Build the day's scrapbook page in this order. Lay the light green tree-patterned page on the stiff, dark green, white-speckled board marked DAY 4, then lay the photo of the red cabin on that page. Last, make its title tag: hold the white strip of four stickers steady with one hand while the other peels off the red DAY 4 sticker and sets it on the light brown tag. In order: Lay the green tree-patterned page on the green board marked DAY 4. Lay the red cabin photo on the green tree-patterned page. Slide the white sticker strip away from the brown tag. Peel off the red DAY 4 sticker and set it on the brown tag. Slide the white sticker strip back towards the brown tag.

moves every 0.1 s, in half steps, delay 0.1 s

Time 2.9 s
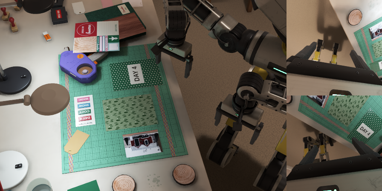C549 R530734481500600500418500557110e530695551 L576737415500600500418500557110e643694393

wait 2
R503500497497502497500
R508500491494504495500
R514502485490506491500e502504507
R519500479485508486500e503506508
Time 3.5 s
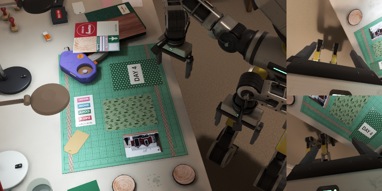C549 R532734478505600494420508559110e530696552 L576737415500600500418500557110e643694393

R524498474479510481500e502512510
R528494466476514475500e499516510
R534490460473516473500e498518511
R536482455470518467500e499520513
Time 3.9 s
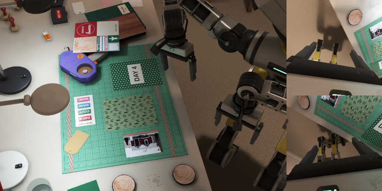C549 R537733472519596478428529563110e531698554 L576737415500600500418500557110e643694393

R538472450467522462500e499524513
R537462445467526456500e498526511
R537448442464526451500e496530510
R533436441464528445500e495534512
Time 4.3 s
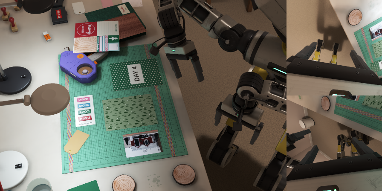C549 R546725460541576450456565562110e530704557 L576737415500600500418500557110e643694393

R526422442465530438500e493536510
R516410444465532432500e493538507
R504398449466532425500e492540503
R488392454468532419500e490538496
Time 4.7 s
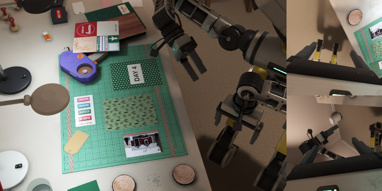C549 R549703447554527420518589543110e529711558 L576737415500600500418500557110e643694393

R470390459472530412500
R450390465475528406500
R429394470479526399500e484534485
R410402477484524390500e482534481
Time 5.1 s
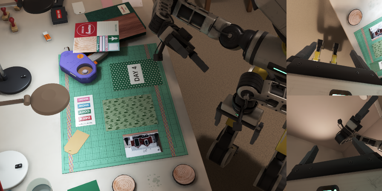C549 R539682440541483410574564522110e526719556 L576737415500600500418500557110e643694393

R393412483487518384500e482530475
R385426486488512383500e480528471
R383446485490504382500e479520464 Le499498501
R389466482491500380500e477514460
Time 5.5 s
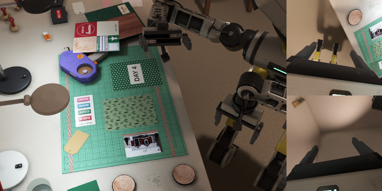C549 R516667437505455411599488511110e522724550 L576737415500600500418500557110e643694393

R390478478492496373500e478506456 Le500502500
R405496473492494381500e478498456
R424506473493494390500e481490458 Le501498499
R439514471496492393500e486482460 Le501498501
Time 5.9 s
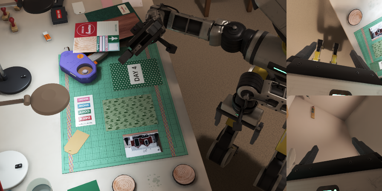C549 R494666431466466412541411519110e518724541 L576737415500600500418500557110e643694393

R456522471497494397500e489478462
R475528471499496401500e490474464
R489532474502498407500e493468466
R501534479505502412500e497458470
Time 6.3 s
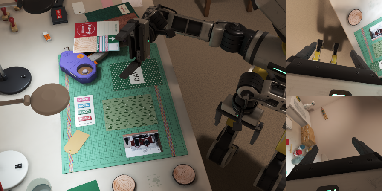C549 R489672425454496411470407519110e515718533 L576737415500600500418500557110e644694393

R511532485507506419500e500456473
R521528492508510423500e502456474
R527528500511512429500e505454477
R530528509514514437500e508456486
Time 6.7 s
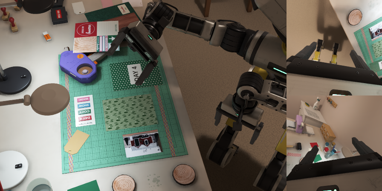C549 R493678424454525415429432518110e516708527 L576737415500600500418500557110e644694393

R526536519520518443500e511456491
R520554529528518452500e511462497
R506572538535516465500e509476505
R489586544540510477500e506488508
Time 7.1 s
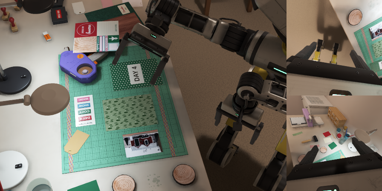C549 R497691431459560431411459518110e518701527 L576737415500600500418500557110e644694393

R483592545542502484500e503498514
R483588545539498487500e502504515
R488580543534496490500e501506514
R490570540528494490500e500508511
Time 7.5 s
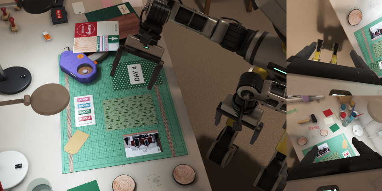C549 R494710440466580450407464506110e519701530 L576737415500600500418500557110e644694393

R494558536525494490500e500506508
R497546530521494492500e500504506
R498536523517496494500e500502506
R499526518511498494500
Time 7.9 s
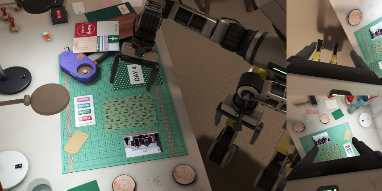C549 R493719446472587460405469498110e519702532 L576737415500600500418500557110e644694393

R499516513507498495500
hold
R500502500
hold
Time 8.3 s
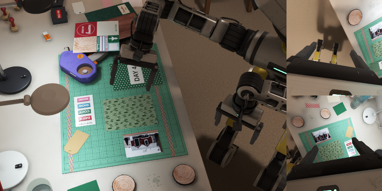C549 R493721448475589462404471496110e519703532 L576737415500600500418500557110e644694393

hold
R500502500
R497514503506500497500
R495532506511498494500
R493560507512498492500
R491584513515498489500
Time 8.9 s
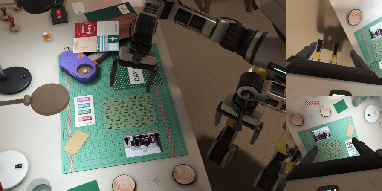C549 R492728449478592468403475494110e518705532 L576737415500600500418500557110e644694393

R488596516518496489500
R488596516519496488500e496514496
R489596515519496488500
R491594513519496488500
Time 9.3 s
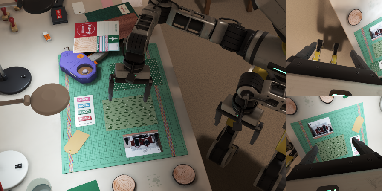C549 R490749452488597481402485488110e517709530 L576737415500600500418500557110e644694393

R491596513519496488500
R491592513518496489500
R493586510517496491500
R496578507514496491500e495508473
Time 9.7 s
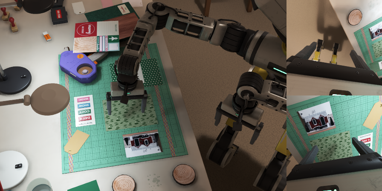C549 R488770455497600495401496483110e515713525 L576737415500600500418500557110e644694393

R499556504511498494500
R500534503506500497500
R501516501
R500504500500500500500
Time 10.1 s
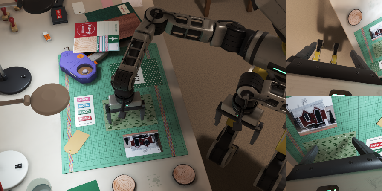C549 R488778455500600500402500482110e514714522 L576737415500600500418500557110e644694393

hold
hold
R501518499
R503534497500498500500
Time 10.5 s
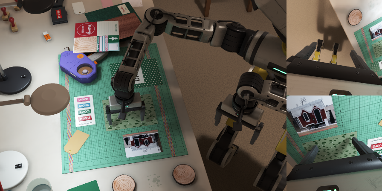C549 R488779455500600500402500482110e514714522 L576737415500600500418500557110e644694393

R503532497
R501516499
R500508500
R499508501
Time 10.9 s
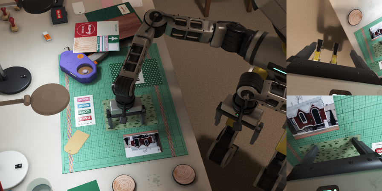C549 R488784455500600500402500481110e514715521 L576737415500600500418500557110e644694393

hold
hold
R506506505500496500500
R515506514500492500500
R531506528500484500500
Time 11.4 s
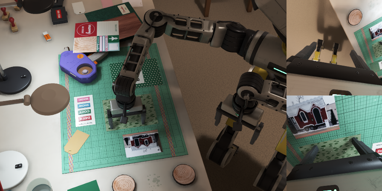C549 R489784456500600499402500479110e514716523 L576737415500600500418500557110e644694393

R541506544501478501500
R535506557501484501500
R522506564500492500500
R509506570501500499500
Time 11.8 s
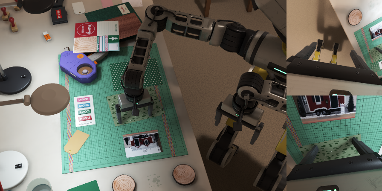C549 R497784466500600499405500468110e516719535 L576737415500600500418500557110e644694393

R500506574501508501500
R495506577501512501500
R492506580501512499500
R492506577500512500500
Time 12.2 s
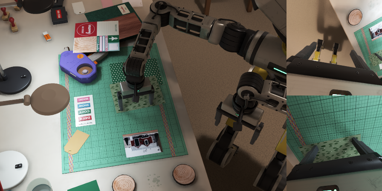C549 R496784482500600499403500475110e522724549 L576737415500600500418500557110e644694393

R495506574501512501500
R495506555503510500500
R497504535503506500500
R498498520
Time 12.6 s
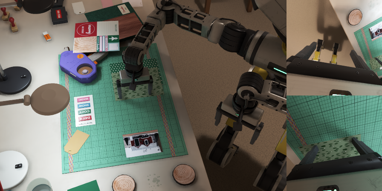C549 R495784493500600500402500482110e527729558 L576737415500600500418500557110e644694393

R501490514
R504478531e519524520
R508474556e534536537
R511488567
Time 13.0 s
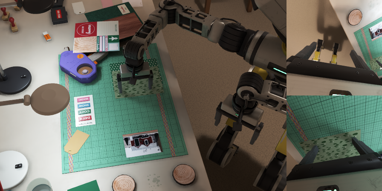C549 R496780500500600500402500483110e532733563 L576737415500600500418500557110e644694393

R510506566
R506508541
hold
hold
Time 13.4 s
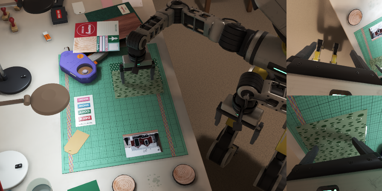C549 R497781510500600500402500483110e538738568 L576737415500600500418500557110e644694393

hold
R500510500
R500518500
R500516500
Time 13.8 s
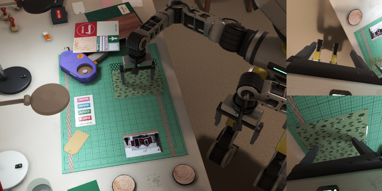C549 R497783510500600500402500482110e538737568 L576737415500600500418500557110e644694393

R501510501
R500506506
R499504513
R495504526
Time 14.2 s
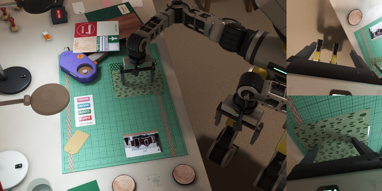C549 R497784511500600500402500482110e539738569 L576737415500600500418500557110e644694393

R493504537500500500500
R493504543
R495504541e523518513
R496504531
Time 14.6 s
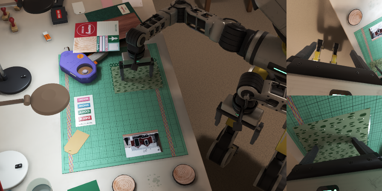C549 R496784519500600500402500482110e543740572 L576737415500600500418500557110e644694393

R498504520
R498504511
hold
hold
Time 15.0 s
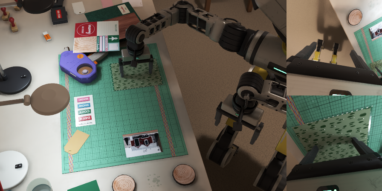C549 R496784521500600500402500482110e544741573 L576737415500600500418500557110e644694393

hold
R500488500e497492500
R500472494e493478502
R503456465500508500500
R507450433500520500500
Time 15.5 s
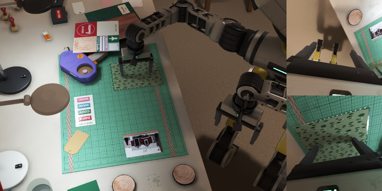C549 R496778518500600500401500485110e542738571 L576737415500600500418500557110e644694393

R509464410500532500500
R510482401500540500500
R510494398500548500500
R510500398500554500500
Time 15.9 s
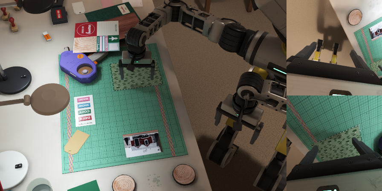C549 R498773497500600500401500514110e529730561 L576737415500600500418500557110e644694393

R510500398500560500500
R511500396499562499500
R511500396497564500500e461460418
R509500396499564501500e467456415
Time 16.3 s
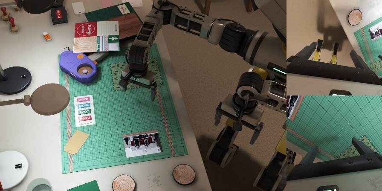C549 R500773474500600501417500556110e519721544 L576737415500600500418500557110e644694393

R509498396499562501500e472464409
R510500398500560500500e479470407
R510502398499558499500
R510506398497554500500
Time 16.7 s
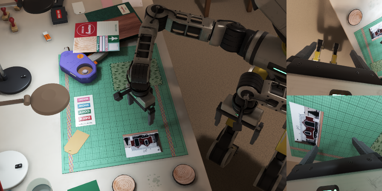C549 R502773455500600501446499584110e514714522 L576737415500600500418500557110e644694393

R508514406499546501500
R507522422499540501500
R505526450499526501500
R502524480500514500500
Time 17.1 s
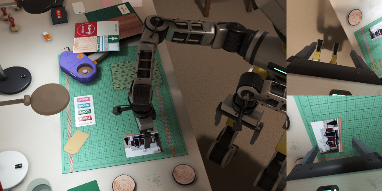C549 R504777436500600500477500597110e514714506 L576737415500600500418500557110e644694393

R498514496
hold
hold
hold
hold
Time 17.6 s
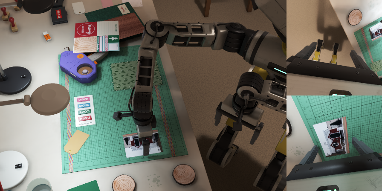C549 R503779435500600501480500598110e514714505 L576737415500600500418500557110e644694393

R499514499
R496528496
R497526497
R499514499
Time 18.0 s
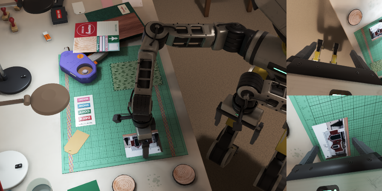C549 R503783434500600501480499598110e514716504 L576737415500600500418500557110e644694393

R500508500
R500506500
R500504500500500500479
hold
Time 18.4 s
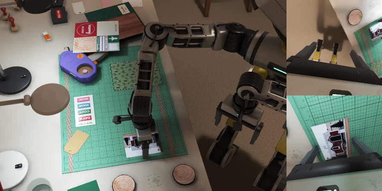C549 R503784434500600500480500598094e514717504 L576737415500600500418500557110e644694393

hold
hold
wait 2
R500496503
R500486503
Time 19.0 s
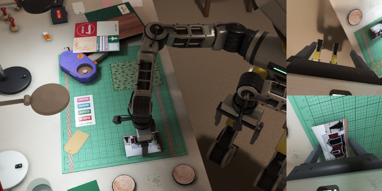C549 R503784434500600500480500598089e514716504 L576737415500600500418500557110e644694393

R500472506e502482507
R500466508
R499476507
hold
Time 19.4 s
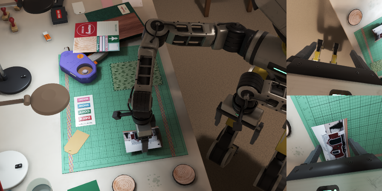C549 R503778435500600500480500598089e514714506 L576737415500600500418500557110e644694393

hold
hold
R499488507
R498476523500502500500
R495476558
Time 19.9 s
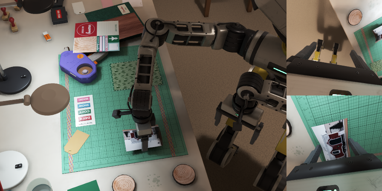C549 R503776437500600500480500598089e514713508 L576737415500600500418500557110e644694393

R491484592
R489492609
R489496612
R489500612500502500500
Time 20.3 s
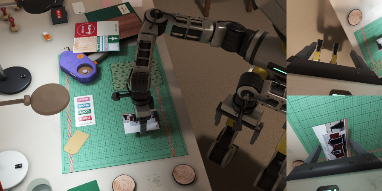C549 R501773457500600500481500598089e515716530 L576737415500600500418500557110e644694393

R490500611
R490500611
R489500612
R489500612
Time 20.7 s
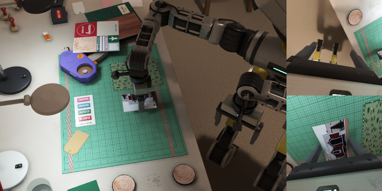C549 R499773481500600499482501598089e523725552 L576737415500600500418500557110e644694393

R489500609501502499500e554546574
R489502609e556550566
R489506609
R490514602e559522554
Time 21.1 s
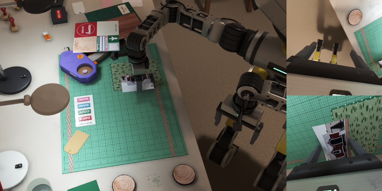C549 R497774508500600499483501599089e536735567 L576737415500600500418500557110e644694393

R492520588501502501500e553500546
R494524557e535492530
R497524524e515498511
R497516506
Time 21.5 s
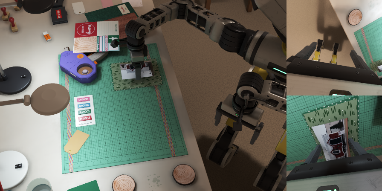C549 R495778521500600500484500599089e544735573 L576737415500600500418500557110e644694393

hold
hold
hold
hold
R500508500
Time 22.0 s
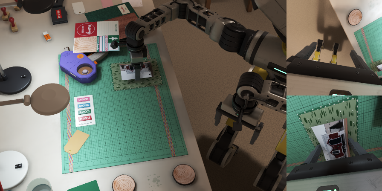C549 R495779521500600500484500599089e544735573 L576737415500600500418500557110e644694393

R500516500
R501520501
R500516500500498500521
R500508500
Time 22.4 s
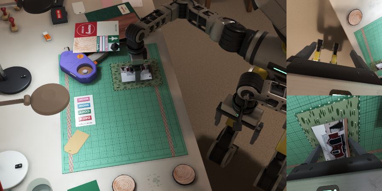C549 R495783521500600500483500599096e544735574 L576737415500600500418500557110e644694393

R500502500500500500500
hold
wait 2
R499486499
R496470496500498500500
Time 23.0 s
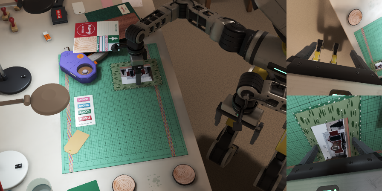C549 R495783521500600500483500599110e544735574 L576737415500600500418500557110e644694393

R478458477497488503500
R457456458493474505500
R442466441489460506500
R436482433486450509500
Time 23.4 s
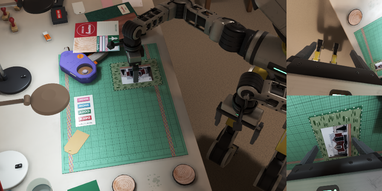C549 R487774513498600495465504594110e537732568 L576737415500600500418500557110e644694393

R433492431484442512500
R435498429482436513500
R435500429481432515500
R435500429479432514500
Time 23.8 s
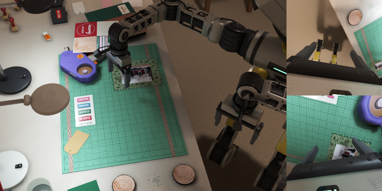C549 R473772498495598480426510566110e528727558 L576737415500600500418500557110e644694393

R435500429479432514500
R436500430481432515500
R436502430481434515500
R439506433482438513500e463476401
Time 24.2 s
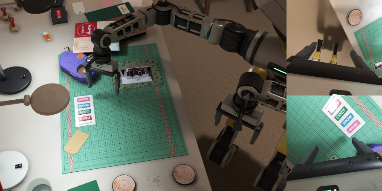C549 R461772484499594466404509526110e518723543 L576737415500600500418500557110e644694393

R447512443485450511500e469484398
R453512454488460510500e476502396
R470522467490468507500
R487526482495478506500
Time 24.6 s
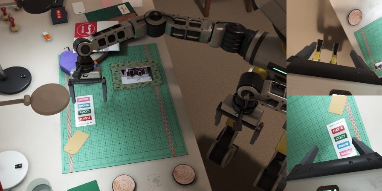C549 R449775472507590456401502487110e513722521 L576737415500600500418500557110e644694393

R496520496497490503500
R497510500
R499504501499500501500
hold
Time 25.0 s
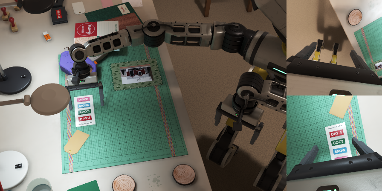C549 R449778471508589455402500482110e513724518 L576737415500600500418500557110e644694393

hold
hold
R497512500507500501500
R497526500511500502500
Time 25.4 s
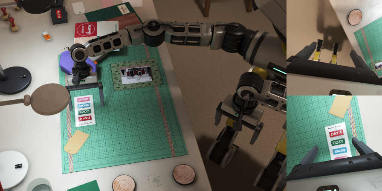C549 R449778471508589455402500482110e513724517 L576737415500600500418500557110e644694393

R497526500
R499516501503500500500
R500508500
hold
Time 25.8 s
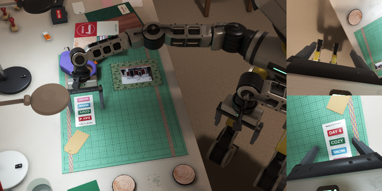C549 R448783471507591460402500482110e513726515 L576737415500600500418500557110e644694393

R500502500
R500502500500500500487
hold
hold
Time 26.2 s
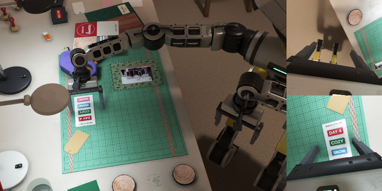C549 R448783471507591460402500482097e513726515 L576737415500600500418500557110e644694393

hold
R500502500500500500487
hold
hold
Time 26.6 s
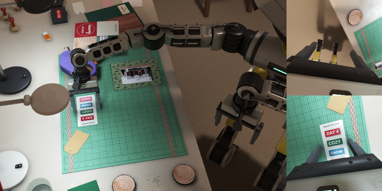C549 R448783471507591460402500482084e513726515 L576737415500600500418500557110e644694393

R500502500500500500482
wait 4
R500502500500500500490
hold
hold
R504492498
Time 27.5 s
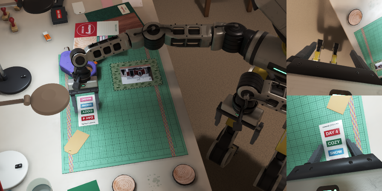C549 R448783471507591460402500482074e513726516 L576737415500600500418500557110e644694393

R517484496500496500500
R544482491500488500500
R569486484500480500500 L499500501501500501460
R583492481500474500500 L486508509505500507460
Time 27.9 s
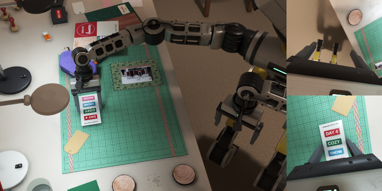C549 R457780469510591461403499474074e514723527 L576737415500600500418499557110e644694393

R586496481499468499500 L471518517509500514460
R584498482500464497500 L447532530512500519460
R584498482500462497500e508492521 L428544543517500523460
R584500482500462500500 L419550550518500528460
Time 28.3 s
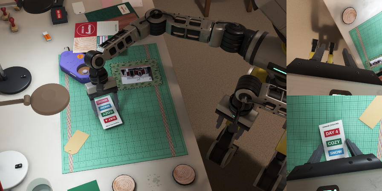C549 R475780465520591465413500450074e516722535 L565743421487599510419484556030e640700392

R584500482500462500500 L417550549520500529470
R583502484501464499500 L417550549520500529500
R583504484500466497500 L417550549520500532500
R577504484499468499500 L416548550520500532500e472554510
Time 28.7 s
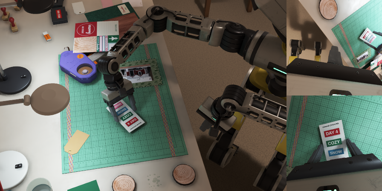C549 R491780462528592471428500431074e517723538 L549753430469593522424462552000e633712393

R567506486500472500500 L417548549521500530500e469554515
R545510493501478499500 L420550549520500529500
R524512495501486499500 L423552546518500528500
R510510498499494499500 L428552543515500525500
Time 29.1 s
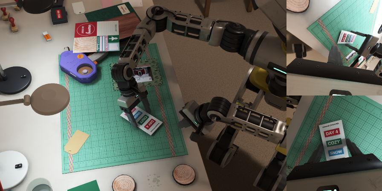C549 R504782460533591477442500418074e516723537 L532764441450580535434439545000e626725398

R503510500500498500514 L439548536512498519500
R499506501500500500500 L459536527508498512500
L475524515503500508500
L489514506
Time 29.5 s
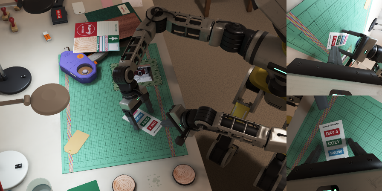C549 R505783459534591477443500418088e516723537 L521773449441570541442429539000e621734404

hold
hold
hold
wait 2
R503486497497500494500 L488512508
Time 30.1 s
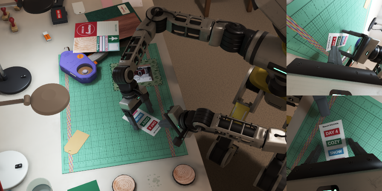C549 R505783459534591477443500418088e516723537 L520774449441569541443428539000e621735404

R510474493493500490500 L476526514
R530472479485500481500 L479536514
R550480467482500472480 L492536506
R543496471480500471500 L499526501
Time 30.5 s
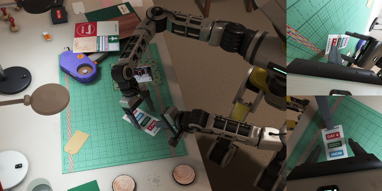C549 R509778456543585470443500418088e516724537 L516780451441569541443428540000e618739409

R523508483483500474500 L500516500
R508508494489502485500 L500508500e497496500
R501504499 L500506500
hold
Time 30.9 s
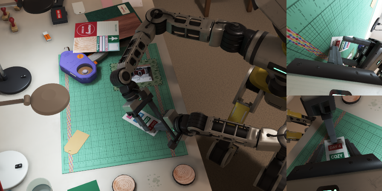C549 R514779453555574462443500418068e516725537 L516782451440569541443428539000e618739409

L500506500
hold
hold
R499508501500498500495
R497514503
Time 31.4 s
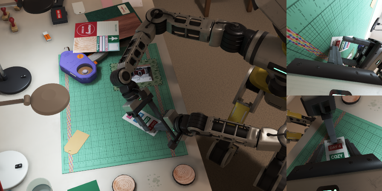C549 R514780453555574462443500418063e516725537 L516782451440569541443428539000e618739409

R499514501
R499510499
hold
hold
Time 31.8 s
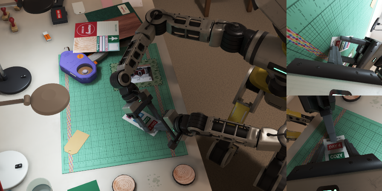C549 R513782453555574462443500417063e516726536 L516782451440569541443428539000e618739409

R499500501501500499477
hold
hold
hold
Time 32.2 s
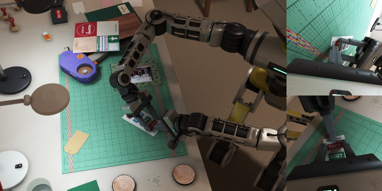C549 R513782453555574462444500417049e516726536 L516782451440569541443427539000e618739409

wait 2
R499496499507500495500
R497492500514500491500
R494486503511500491500
R489482506503500497500
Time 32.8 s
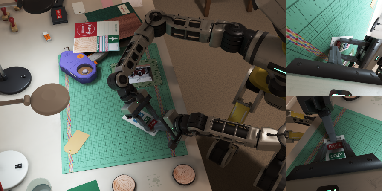C549 R513780454559574467444509418049e515725533 L516782451440569541443427539000e618739409

R485478511492500506500
R482478513486500509500 L500506500
R489486509490500507500
hold
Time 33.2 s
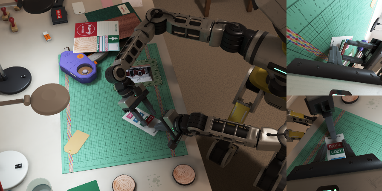C549 R510776456555574462443500418049e516725537 L516782451440569541443428539000e618739409

hold
hold
hold
R490500496500516500500
R478500488500532500500
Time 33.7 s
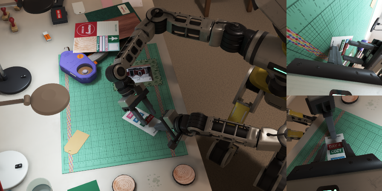C549 R508776455552575458437500422049e517725538 L516782451440569541443427539000e618739409

R464500483499542499500
R451498477499548499500
R444498475500554500500
R442500474500558500500
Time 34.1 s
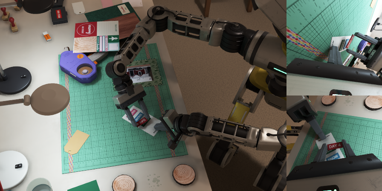C549 R499776451536574444416500446049e518725542 L516782451440569541443427539000e618739409

R442500477500562500500
R441498478500566500500e506492514 Le499502501
R440498477501568501500
R438498478501570501500
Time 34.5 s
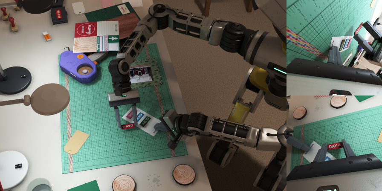C549 R485775445501575434400500499049e519724544 L516782451440569541443427539000e618739409

R440500483500572500500
R441496484499572501500
R443498485500572500500
R443498485500572500500
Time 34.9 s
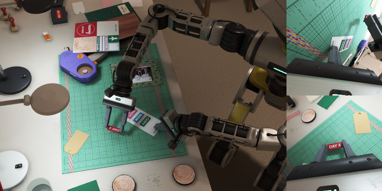C549 R474775442471575440410500544049e518723541 L516782451440569541443427539000e618739409

R440498488500574500500
R440498491500574500500
R443500491500572500500e484484426
R444500492500572500500e487484414
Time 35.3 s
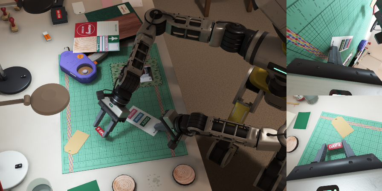C549 R461774440444575464446500584049e514721527 L516782451440569541443427539000e618739409

R444498492500568500500e492488411
R447502492500564500500e496496401
R449504491500560500500e503500397
R451506491500556500500
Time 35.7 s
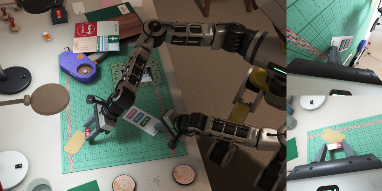C549 R449774438434574494491500600049e513719506 L516782451440569541443427539000e618739409

R459512492500550500500
R466518493500544500500
R479520497500532500500
R493518499500518500500
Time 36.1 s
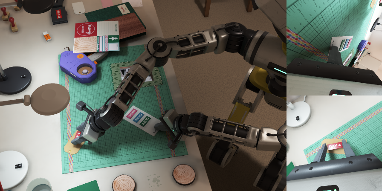C549 R442777436435574515524500597049e518724487 L516782451440569541443427539000e618739409

R499512501500508500500
hold
hold
hold
R501508499501502499500
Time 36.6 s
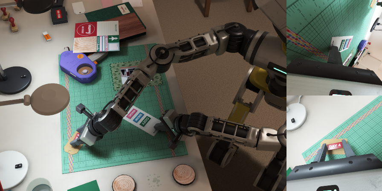C549 R442778436435574518527500596049e519725485 L516782451440569541444427539000e618739409

R503516494
R503518494
R501514499
R500510500
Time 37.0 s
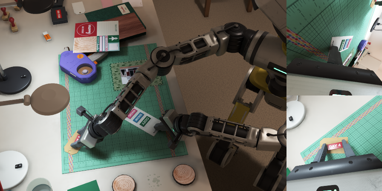C549 R442781436436574519528500596049e519727482 L516782451440569541443427539000e618739409

R499506499
R500504500500500500500
R500504500500500500511
hold
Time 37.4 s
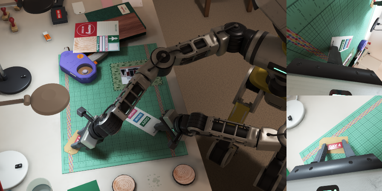C549 R442782436436574519528500596060e519727483 L516782451440569541444427539000e618739409

hold
hold
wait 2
R500494500
R500488500500500500460
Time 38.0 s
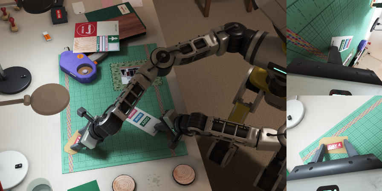C549 R443782436436574519528500596060e519727483 L516782451440569541444427539000e618739409

R497490500
hold
R500500500
hold
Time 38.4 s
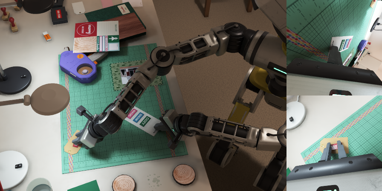C549 R442780436436574519528500596020e519726483 L516782451440569541444427539000e618739409

R500504500
R500510500
R500514500
R499512499
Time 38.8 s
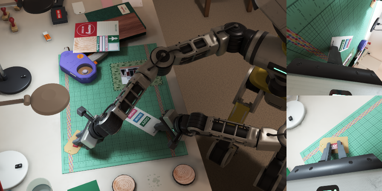C549 R442781436436574519528500596020e519727483 L516782451440569541444427539000e618739409

hold
R500510500
hold
hold
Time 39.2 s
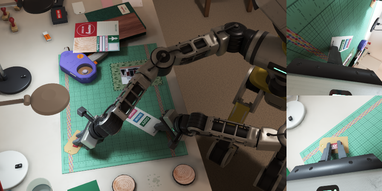C549 R442781436435574519528500596020e519727483 L516782451440569541444427539000e618739409

R500504500 L501490499
R500496500 L507472495
R506480503 L525446482
R514466508500496500500 L544428470
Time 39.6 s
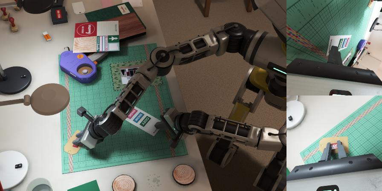C549 R443779436436574519528500596020e519726484 L520774449440569541443428539000e620736406

R523466510500482500500e477466563 L555424461
R530478514501468499500e475464583 L561428458
R536486514501458499500 L565432456
R537490513501450499500 L566434458501500499540e560464449
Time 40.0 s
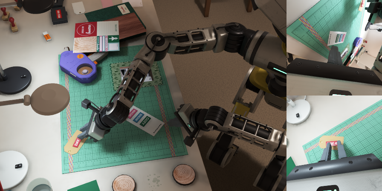C549 R450774439433574502502499600020e514719501 L533759440440569541443428539000e631727393

R540496513501444499500 L562440459501500499540e559468459
R543498512501440499540 L556446462500502500540e552472467
R544498511501434499540 L540460471500502500540
R544496511501432499540 L523474483500500500540
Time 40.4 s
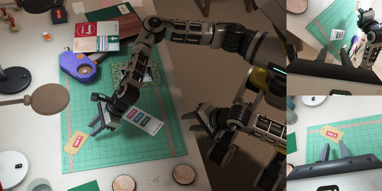C549 R460773441440575472456498590070e513719522 L543748432440569541443428539079e643721385

R544500511501428499534 L511490494501500499540
R547502511501426499500 L503498497501500499530
R547500511501426499500
R549500512501426499500
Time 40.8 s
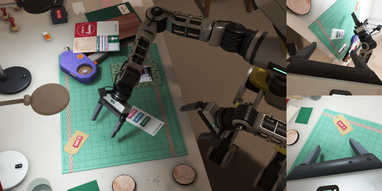C549 R470773444464576446416498554094e517722539 L544747432441569541443428539110e644721385

R549502515501426499500 L500500500
R549502518501426499500
R550500519503426500500
R550500519503424500500
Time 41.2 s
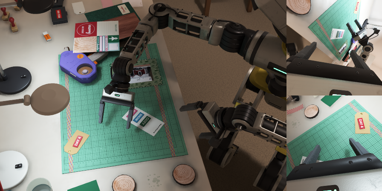C549 R480773447493577436400498508094e519724545 L544747432441569541443428539110e644721385

R552502521501426499500
R552502523501428499500
R552502526501432499500e492492482 Le501500501
R551504525501436499500
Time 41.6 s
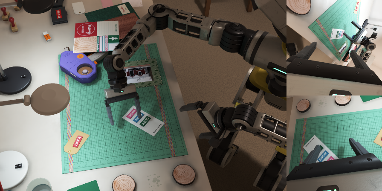C549 R492773453531577444413499451094e518724542 L544747432441569541443428539110e644721385

R548504525503442500500
R546508526503448500500
R541510527500454500500
R535514521500460500500
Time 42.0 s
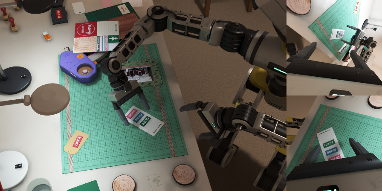C549 R501775458547578458435499424094e517724539 L544747432441569541443428539110e644721385

R522516512501476499500
R509514505501492499500
R500510503
hold
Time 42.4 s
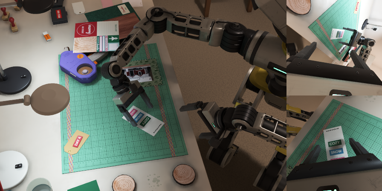C549 R504778460552577464443500418094e517724538 L544747432441569541443428539110e644721385

R500500500
hold
R500500500500500500495
R497510500
R496524502
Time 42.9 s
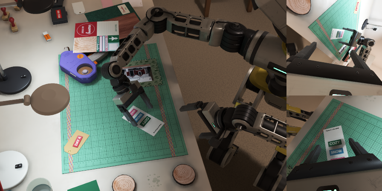C549 R504778460552577464443500418089e517724537 L544747432441569541443428539110e644721385

R497526503
R500516503
R500508500
R500506500
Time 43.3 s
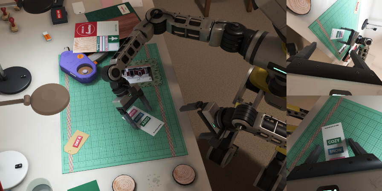C549 R503782460552577464443500418089e516725537 L544747432441569541443428539110e644721385

R500504500
hold
R500502500500502500477
hold
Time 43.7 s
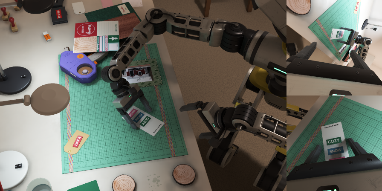C549 R503783460552577464443500418087e516725537 L544747432441569541443428539110e644721385

hold
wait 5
R496494502
R486486503501502501500
R465482506500510500500
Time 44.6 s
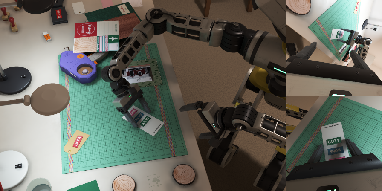C549 R503782461552578464442500418074e516725537 L544748432441569541443428539110e644721385

R444486511500518500500
R433492514500524500500e498492496 Le501500501
R430496514500528500500
R428498513499532501500
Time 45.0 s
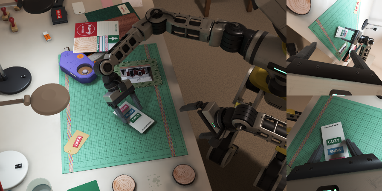C549 R490779463546578457431500428074e516724536 L544748432441569541443428539110e644721385

R430500514500536500500
R430500514500538500500
R428500513501538501500
R427500514501536501500
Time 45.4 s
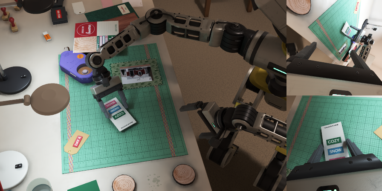C549 R473779467531578445412500452074e516725535 L544747432441569541443428539110e644721385

R427502514500536500500
R428502516500536500500
R428502516499534501500
R433504514500530503500
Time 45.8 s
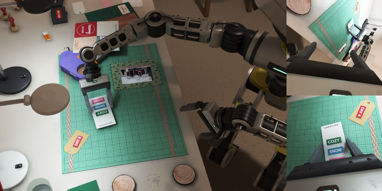C549 R457779470515577439403500477074e515726531 L544747432441569541443428539110e644721385

R442508512501526501500
R462510509500520500500
R479512505500514500500
R490510502
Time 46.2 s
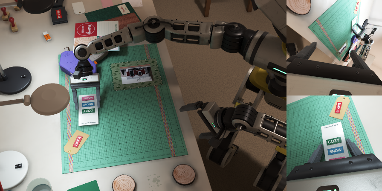C549 R448781472505578437400500492074e514728526 L544747432441569541443428539110e644721385

R499510499500502500516
R500506500500500500500
hold
hold
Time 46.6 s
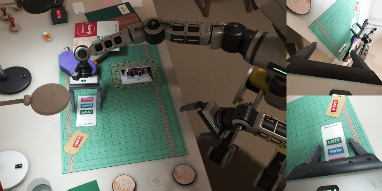C549 R448783472505578437400500493090e514728526 L544747432441569541443428539110e644721385

hold
hold
R501486499
R506470500
R524450506
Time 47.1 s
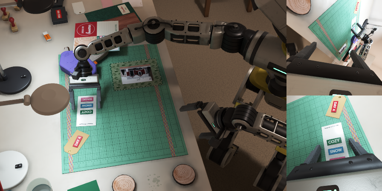C549 R449778472505578437400500493090e514727528 L544748432441569541443428539110e644721385

R544438514
R560438517
R570444518500500500520
R574450520
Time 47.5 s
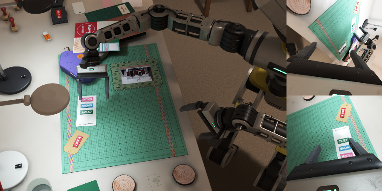C549 R462765476504578437400499493106e520724546 L544748432441569541443428539110e644721385

R574454520
R572458520
R563464517
R546474512
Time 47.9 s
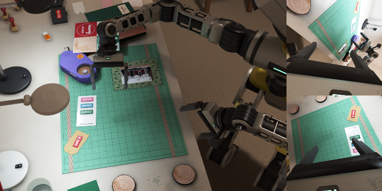C549 R475757479503578437400499493110e528727559 L544747432441569541443428539110e644721385

R529484507
R513492504
R504498501
hold
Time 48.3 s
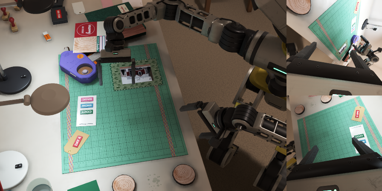C549 R479755481504578437400500493110e530728561 L544747432441569541443428539110e644721385

hold
hold
hold
hold
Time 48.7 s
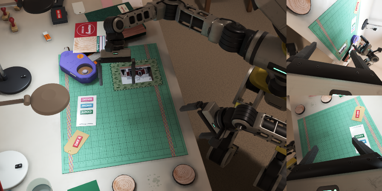C549 R479755481504578437400500493110e530728561 L544747432441569541443428539110e644721385

hold
hold
hold
hold
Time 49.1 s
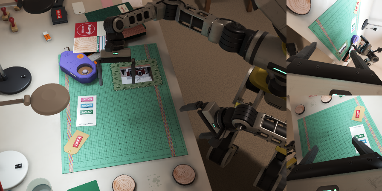C549 R479755481504578437400500493110e530728561 L544747432441569541443428539110e644721385

done
